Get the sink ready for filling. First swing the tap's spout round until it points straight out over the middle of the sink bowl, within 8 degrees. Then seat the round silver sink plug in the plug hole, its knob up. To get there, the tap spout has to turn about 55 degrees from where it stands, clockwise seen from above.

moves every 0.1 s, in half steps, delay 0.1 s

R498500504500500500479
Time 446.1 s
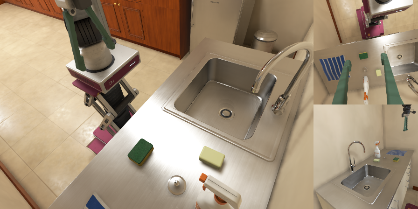C550 R448573363500600501558499581096e408493443

R505500501499498498500
R517504502498496497500
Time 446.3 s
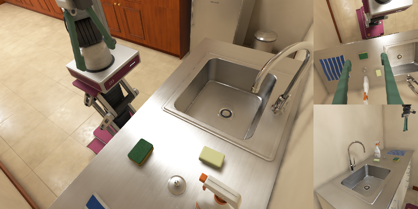C550 R449573363500600501558499581091e408493444

R540512502498492492500
R569518504496488486500
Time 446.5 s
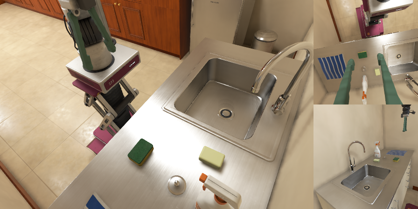C550 R452574363502600500557499582075e408493443

R593524504494484482500
R601528504494482482500
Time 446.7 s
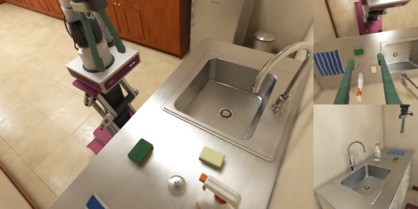C550 R460576363507600499552497585075e409494442

R607528505495482480500
R607528505494482478500
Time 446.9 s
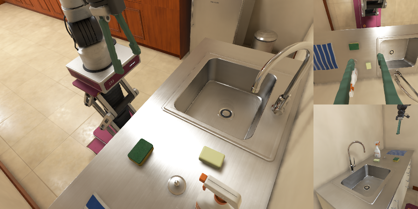C550 R472580364514599498546496589075e412494440

R607528505494480478500
R605528506492480479500
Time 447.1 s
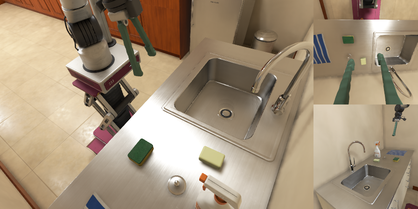C550 R484583364521598497539494592075e414495437

R607528505492482479500
R607528505494482478500
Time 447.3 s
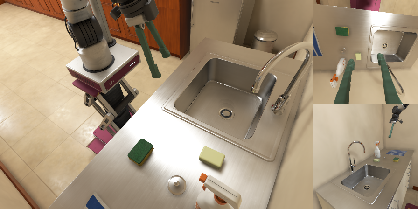C550 R496586364528596496532494595075e418496434

R607526505494480478500
R607526505494480478500
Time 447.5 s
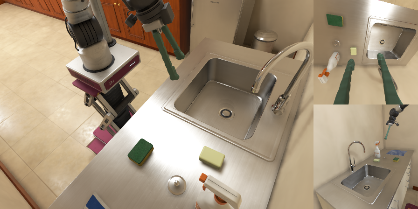C550 R508590365535593497525494597075e421497430

R610528506493480476500
R609528504493482476500
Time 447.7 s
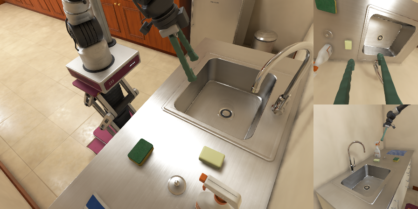C550 R520593365543590498517494598075e426500425

R604526504494482478500
R604526504494482478500
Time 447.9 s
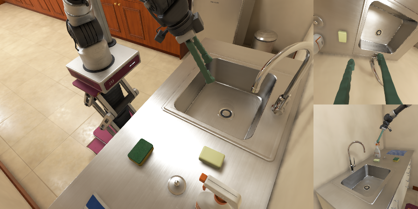C550 R532596366549587500510495599075e430503420

R601526504492482479500
R600530505493484481500
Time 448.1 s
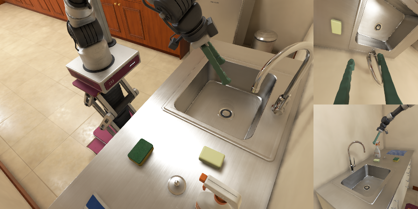C550 R544599366555583501503496600075e435506415

R591532505495488484500
R579532505497492488500
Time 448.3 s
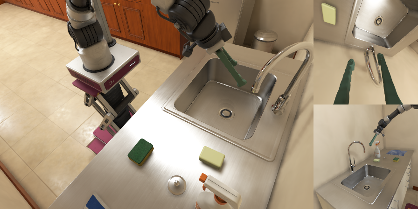C550 R555603367560580503497498600075e440511409

R568532505498494492500
R560534504499496494500
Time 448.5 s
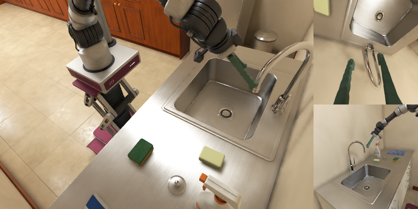C550 R563607367563578504494499600075e446516405

R547530505
R533522504
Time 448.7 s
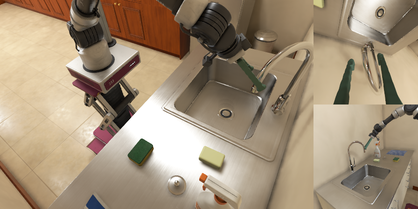C550 R570611367563577505492500600075e451521403

R518510503
hold
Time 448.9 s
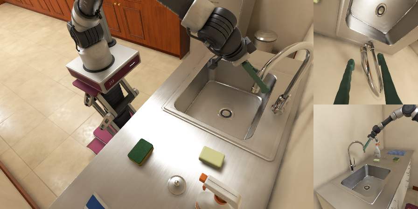C550 R573613368564577505492500600075e454524402

hold
hold
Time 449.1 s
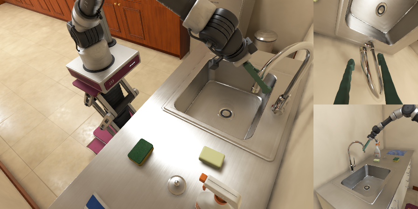C550 R574613368564577505492500600075e455525402

hold
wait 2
R493496504
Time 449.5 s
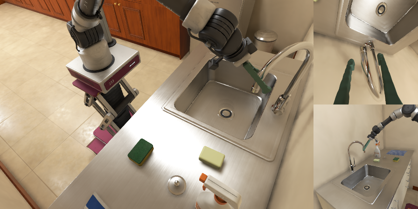C550 R574613368564577505493500600075e455524402

hold
hold
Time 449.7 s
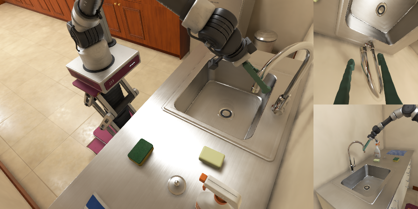C550 R573613368564577505493500600075e455524402

hold
R497498502500500500460
R497496502499500498460
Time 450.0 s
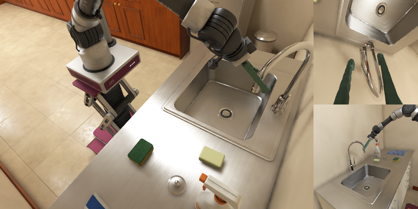C550 R573613368564577505493500600075e455524402

R497496502499500498460
R496498500500500500460
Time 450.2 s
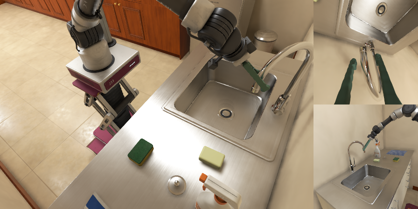C550 R573613368564577504493501600048e455524402

R497498502500500500464
hold
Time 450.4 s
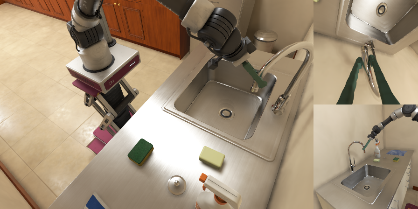C550 R573613368564577504493501600021e455524402

hold
hold
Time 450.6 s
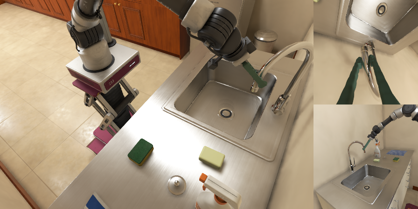C550 R573613368564577504493501600021e455524402

R498498504502500499500
R495498507502502499500
R495498515502508499500
R492498526502514499500
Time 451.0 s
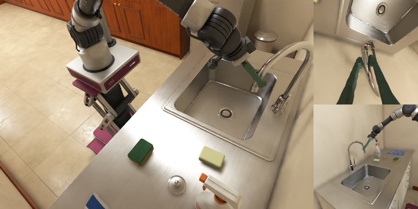C550 R573613368564577504494501600021e454523403

R489498537500520500500
R489500545500526500500
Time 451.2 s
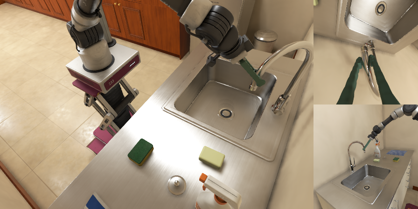C550 R572613370564577500499500600021e454521405

R491500552500530500500
R493500552503530501500
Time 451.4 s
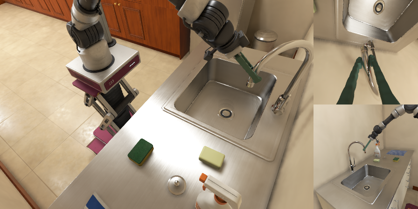C550 R571613375564576494509501600020e454517412

R494502554503530501500
R498502552500530500500
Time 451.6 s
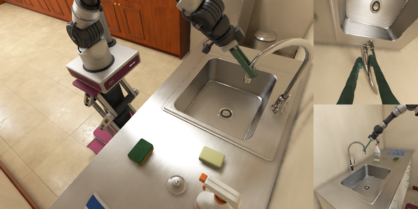C550 R571613380563576487521500598020e456514421

R499504554500532500500
R502504555501532502500
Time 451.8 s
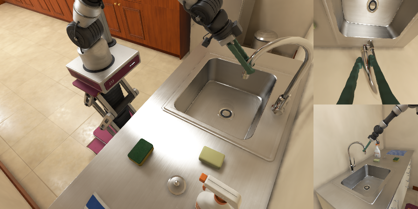C550 R571613385561576479532500595020e459512432

R504506555501532502500
R508506553501532502500
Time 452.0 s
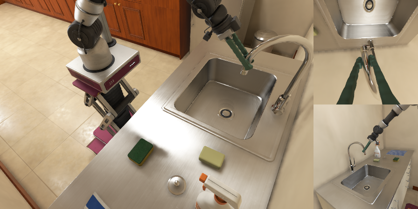C550 R571612390558576472543500590020e463513445

R511508554501530502500
R512508553501530502500
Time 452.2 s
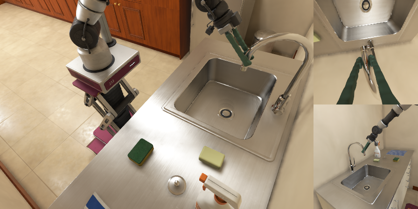C550 R573612395555576465554500584020e467515459

R513508550500530500500
R514508548500528500500
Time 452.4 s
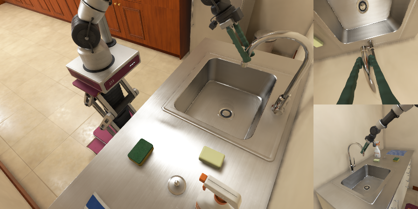C550 R574612401550577459563500577020e470520471

R512508541500524500500
R507508533501516502500
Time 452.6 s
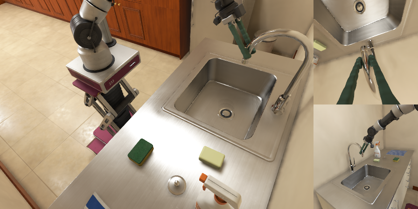C550 R577612405545576454571500570020e473527481

R501508522501508502500
R496508514501504502500
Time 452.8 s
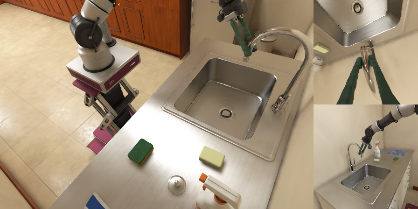C550 R579612408542576450576500565020e476531486

hold
hold
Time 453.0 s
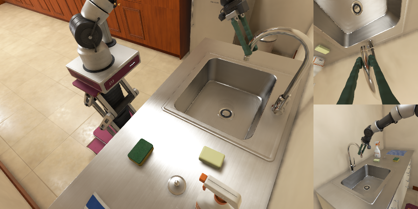C550 R579612409541576450578500563020e476533487

R493508508500498500540
R492508509500498500540
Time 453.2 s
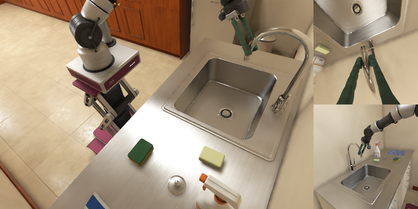C550 R579612409541576450578500563020e476533488

R495500503500500500537
hold
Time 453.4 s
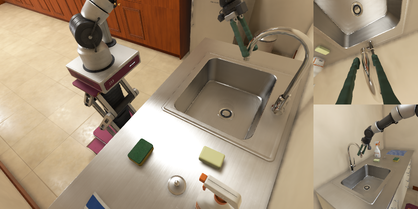C550 R578613410541576450577500563052e476533488

R497498502
R491496512
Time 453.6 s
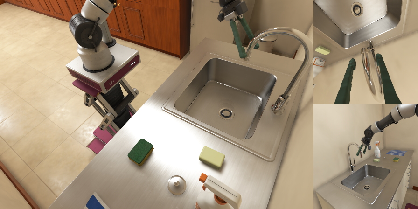C550 R578613409541576450578500563066e476533488

R481494523
R463494540
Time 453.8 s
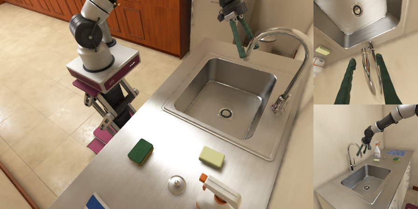C550 R578613410541577450578500563065e476533488

R447496552500500500500
R429500541501500502500
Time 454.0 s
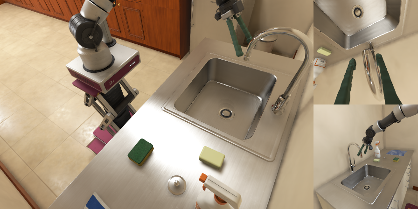C550 R575613413541576450577500563065e473531491

R415506510503500505500
R424514465506500506500
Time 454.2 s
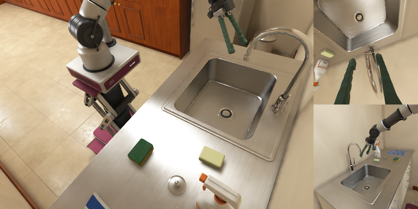C550 R567613418541577451577500563066e467527495

R438520432508500507500
R443520418508500507500
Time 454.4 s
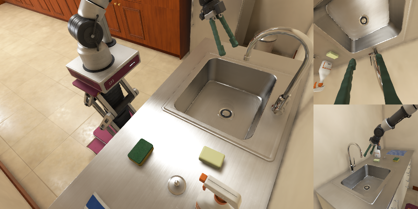C550 R557615413539579453577500564066e463520488

R444520415506498506500e531488399
R444518415506498506500
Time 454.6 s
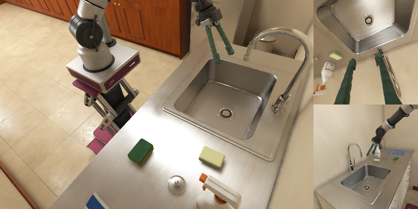C550 R553618406537581455577500564065e463518483

R444520415507500508500
R444520415508500507500
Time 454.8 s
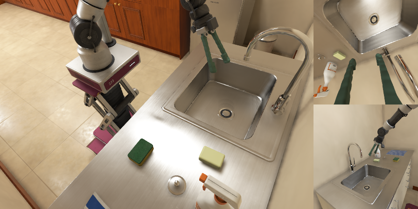C550 R547620396536583457577500564065e463515474

R444518415507500505500
R444518415506500506500
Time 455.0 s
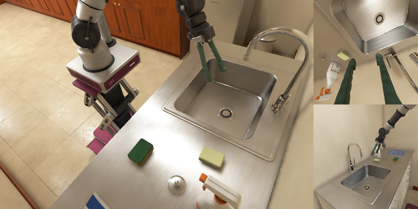C550 R541623387534585460577500564065e463513464

R445520417507498508500
R446520416508498507500
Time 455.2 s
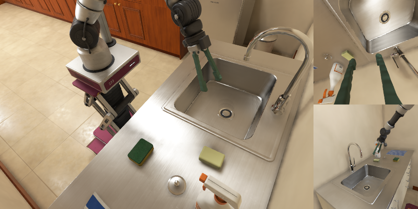C550 R535625377532587462577500564066e462511454

R444520412507500505500
R442520411506500506500
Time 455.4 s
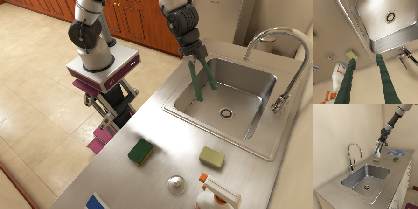C550 R530628368530589465576500565065e460511444

R443520413506500506500
R442520411507500505500
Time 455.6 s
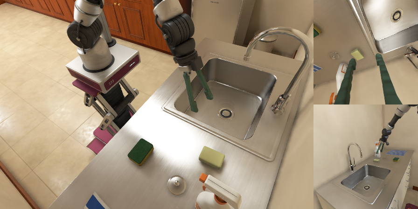C550 R524630358528590467576500565065e459512434

R441522410507500505500e519550410
R443520413507500505500e521554416
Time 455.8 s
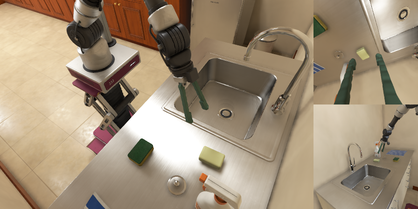C550 R518633349526592470576500565065e458514425

R444522415506500506500e519558413
R443520413506500506500
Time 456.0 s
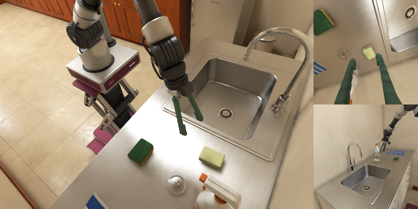C550 R513635339524593473575500566065e457516418

R441522414506500506500
R442522416506500506500
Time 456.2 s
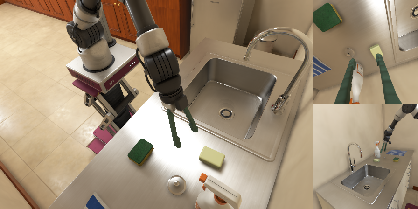C550 R507638329522594475575500566066e456520410

R447526417506500506500
R460540431505500504500
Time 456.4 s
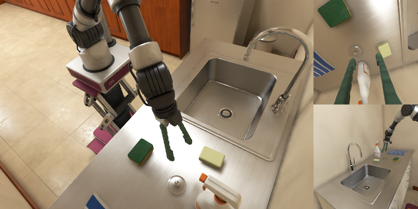C550 R501640320519595477575500566066e455524402

R474550451504500502500
R488544472
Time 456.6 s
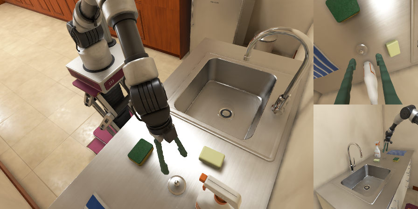C550 R496645312517596480575500566066e454530395

R497530488
R499512498
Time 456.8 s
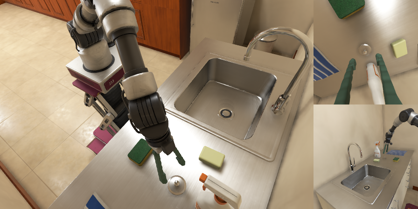C550 R495650308517597481575500566065e455535390

hold
hold
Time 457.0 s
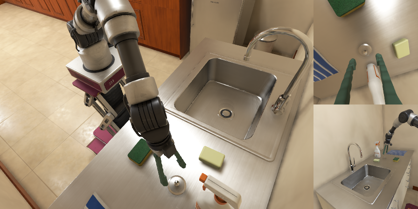C550 R496652307517597481575500566065e455536390

hold
R499510498500500500479
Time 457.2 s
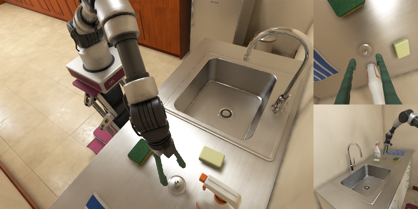C550 R495652308517597481575500566066e455536390

R500522496
R502542492
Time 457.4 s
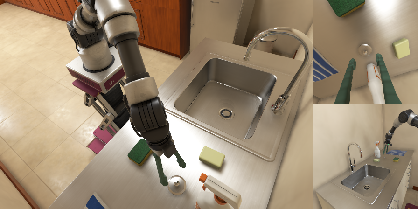C550 R496653307517597481575500566062e455536389

R504554491
R503556494
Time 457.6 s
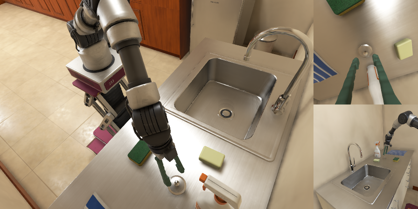C550 R496657306517597481575500566045e456539387

R501548497
R498536501
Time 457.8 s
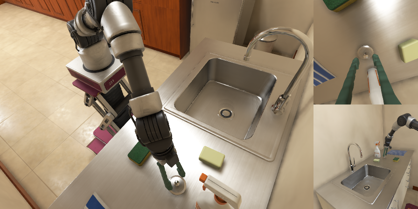C550 R497664305517597481575500566044e457544385

R497524502
R497512502
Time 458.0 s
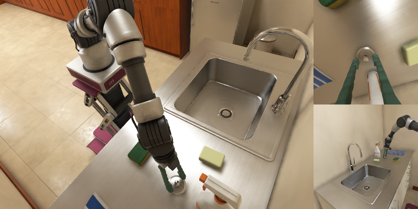C550 R497668305517597481575500566044e458546383

hold
R497498502
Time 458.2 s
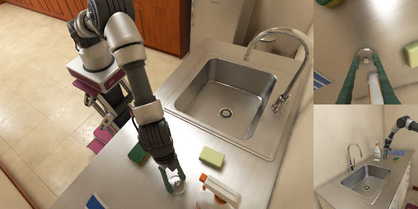C550 R497670305517597481575500566044e458548383

hold
R497498502499500498460
R497498502499500498460
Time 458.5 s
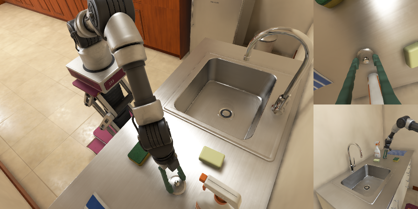C550 R497670305517597481575500566045e458548383

R497498502500500500460
R497498502500500500472
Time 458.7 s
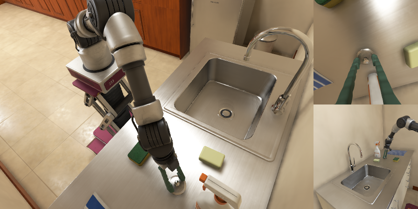C550 R497670305517597480575500566028e457547382

hold
hold
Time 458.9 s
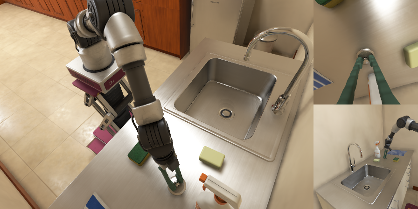C550 R497670305517597480575500566019e458547383

R497496502
R497484502
R497468502
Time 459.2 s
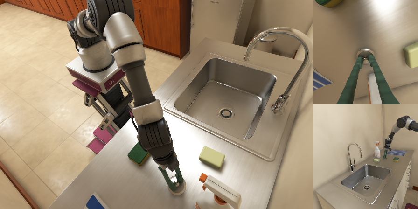C550 R497670305517597480575500566019e457547383

R498444504
R502424511e521494520
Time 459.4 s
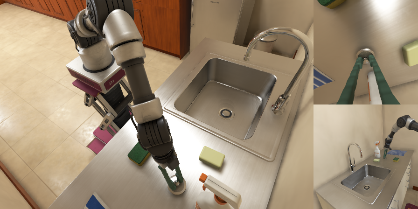C550 R497667305517597480575500566019e457545384

R514424536500496500500
R529440566500490500500
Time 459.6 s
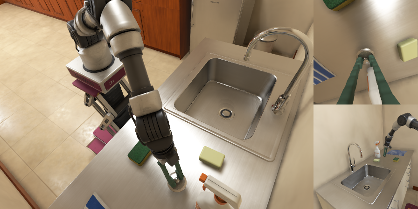C550 R497659306517596480575500566019e457541387

R540466585500488500500
R546490596501486502500
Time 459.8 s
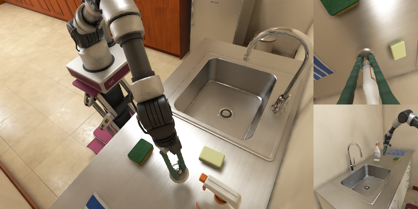C550 R501652313518596480573500569019e457534393

R548500599501486502500
R549500596502486499500
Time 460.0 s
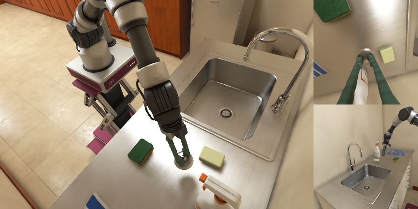C550 R506651323519596482569500572019e459530398

R549500601502486499500
R547500600500486500500
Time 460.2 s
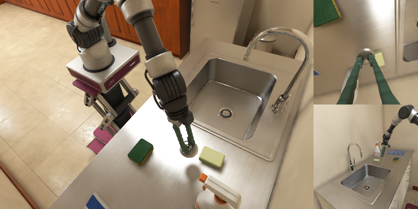C550 R512651333520596483565500576019e461528404

R548500599500484500500
R549502601502484499500
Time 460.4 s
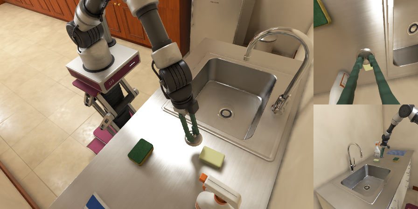C550 R517651344521596483561501579019e463525409

R547502597502486499500e549522541
R547500597500486500500e549524545
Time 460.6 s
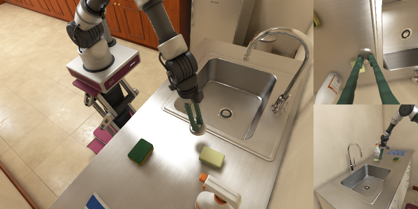C550 R524652358522596486555500584019e466523418

R549500601500486500500
R548502599500486500500
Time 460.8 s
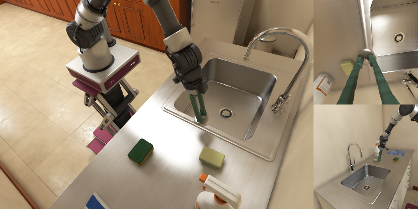C550 R528652365522596486551500586019e467523421

R550506594502486499500
R550516591502488499500
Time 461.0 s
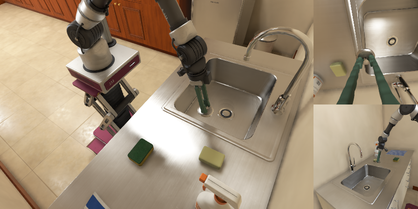C550 R534652376523596487547501588019e470523427

R554532584500490500500
R554546573500492500500
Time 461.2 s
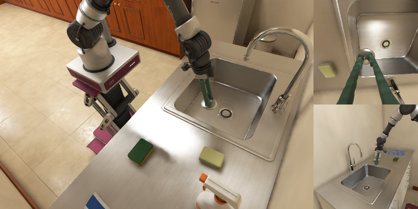C550 R540654386524597489543500590019e473524431

R552562558502494499500
R549572545
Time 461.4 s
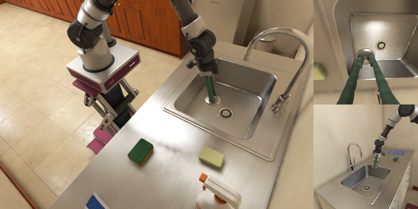C550 R546659394523597489540500592019e478528435

R545576534
R544578532499500498500
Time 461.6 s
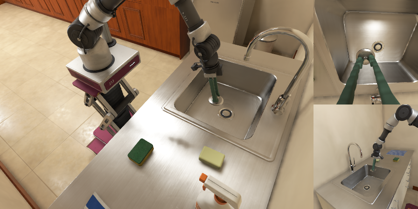C550 R551667399523597490539500592019e483535437

R542574529
R537566525
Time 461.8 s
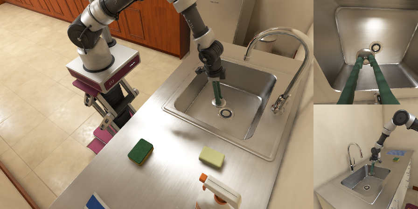C550 R558678403523597490539500592019e491547439

R527550519
R516528512
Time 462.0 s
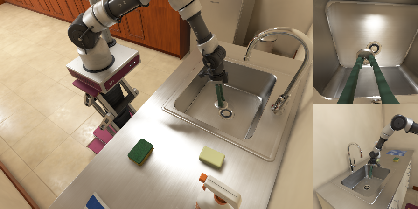C550 R561684405523597490538500592019e493550440

R506512506
hold
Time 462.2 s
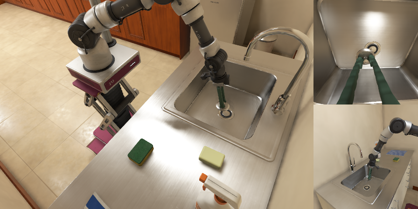C550 R563688406524597490538500592019e495554441

R497498502
hold
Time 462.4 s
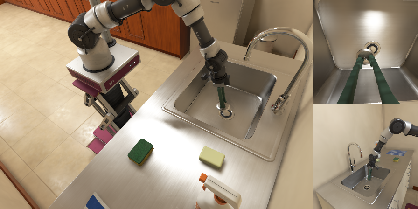C550 R564689407524597490538500592019e495555440

R497498502
R503506505
R509518508
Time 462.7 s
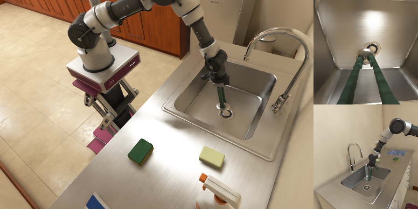C550 R564689407524597490538500592019e495554440

R521536516
R530550520
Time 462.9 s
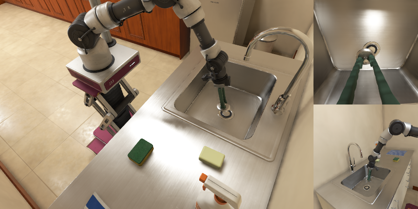C550 R565692408524597490538500592019e496557441

R534560522
R530558520
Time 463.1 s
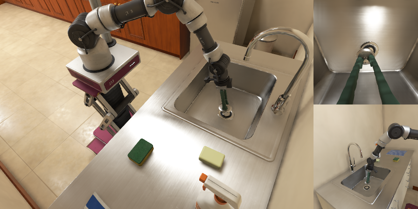C550 R569698410523597490538500592019e499563443

R518552515
R506544506
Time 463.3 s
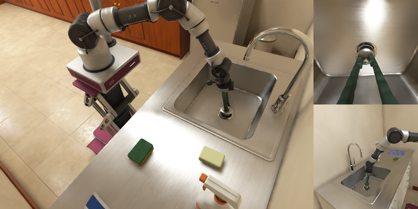C550 R573705412523597490538500592019e501571444

R498534501
R497524499
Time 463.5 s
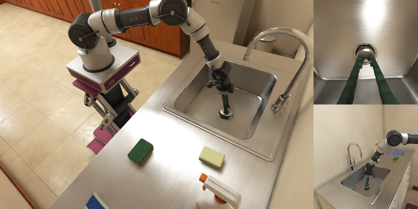C550 R573709412524597490538500592019e502576444

R496518500
R497512502
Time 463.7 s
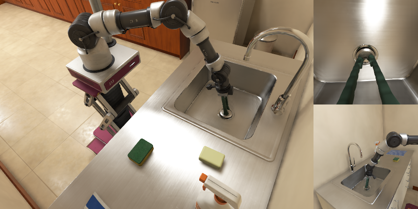C550 R573712412524597490538500592019e503579444

hold
R497506502
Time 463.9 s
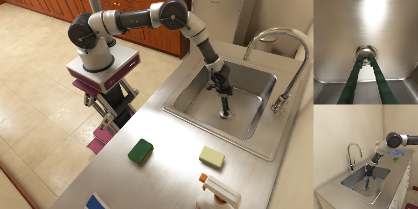C550 R573712412524596490538500592019e503580444

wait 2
R497506502500500500526
hold
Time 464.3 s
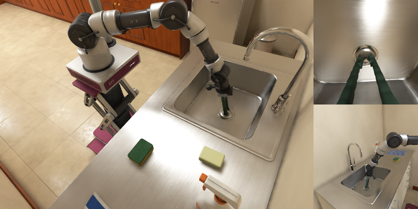C550 R573712412524596490538500592019e503580444

hold
hold
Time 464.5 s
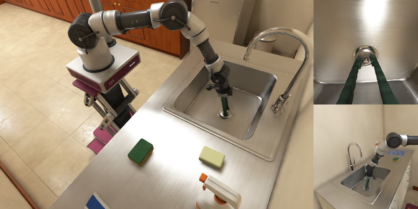C550 R573713412524596490538500592039e503580444

R495494499
R493480500e503522498
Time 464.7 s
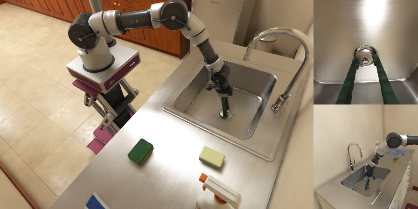C550 R573713413524596490538500592045e503580444

R493456504
R491430508
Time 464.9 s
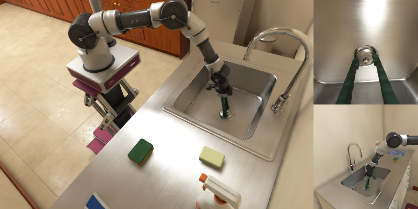C550 R573712412524597490538500592045e503579444

R484414509
R478404513
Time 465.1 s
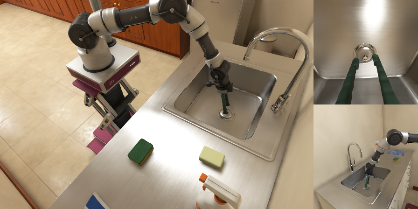C550 R572702413525596490538500592045e500568446

R470400520
R464398526
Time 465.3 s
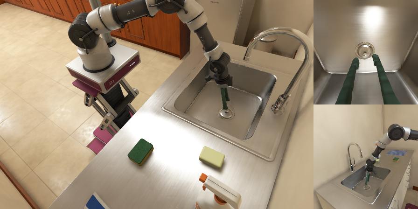C550 R570695414525596490538500592045e499562447

R460398528
R459398529
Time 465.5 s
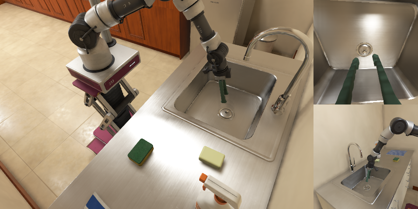C550 R567684417525596490538500592045e495552450

R459402529
R460410528
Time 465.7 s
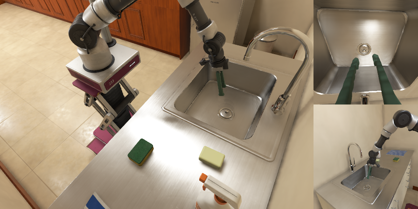C550 R562673420525596490538500592045e490542453

R467426524
R479450515
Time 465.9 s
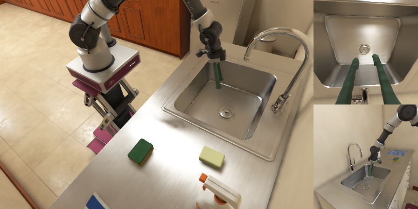C550 R558663422525596490538500592045e484533456

R489472509
hold
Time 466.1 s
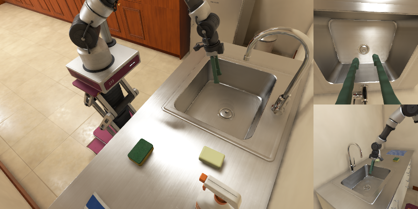C550 R556657424525596490538500592045e480529458

R497498502
hold
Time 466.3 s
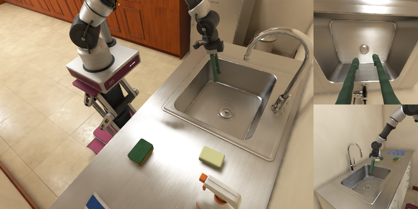C550 R556656424525596490539500592045e480528458

hold
hold
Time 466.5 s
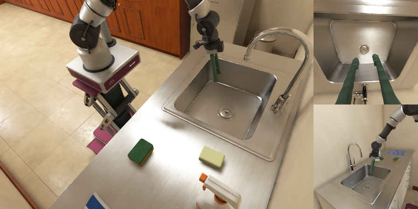C550 R556656424524596490539500592045e480528458

hold
hold
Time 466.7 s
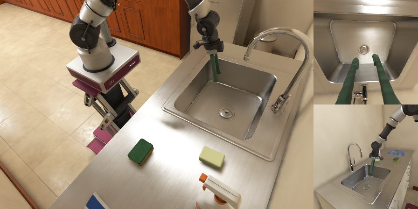C550 R556656424524596490539500592045e480528458

hold
hold
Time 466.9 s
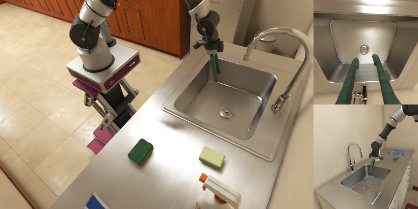C550 R556656424524596490539500592045e480528458

hold
hold
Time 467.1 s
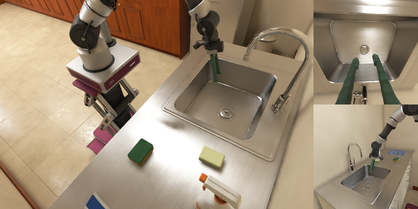C550 R556656424524596490539500592045e480528458

done
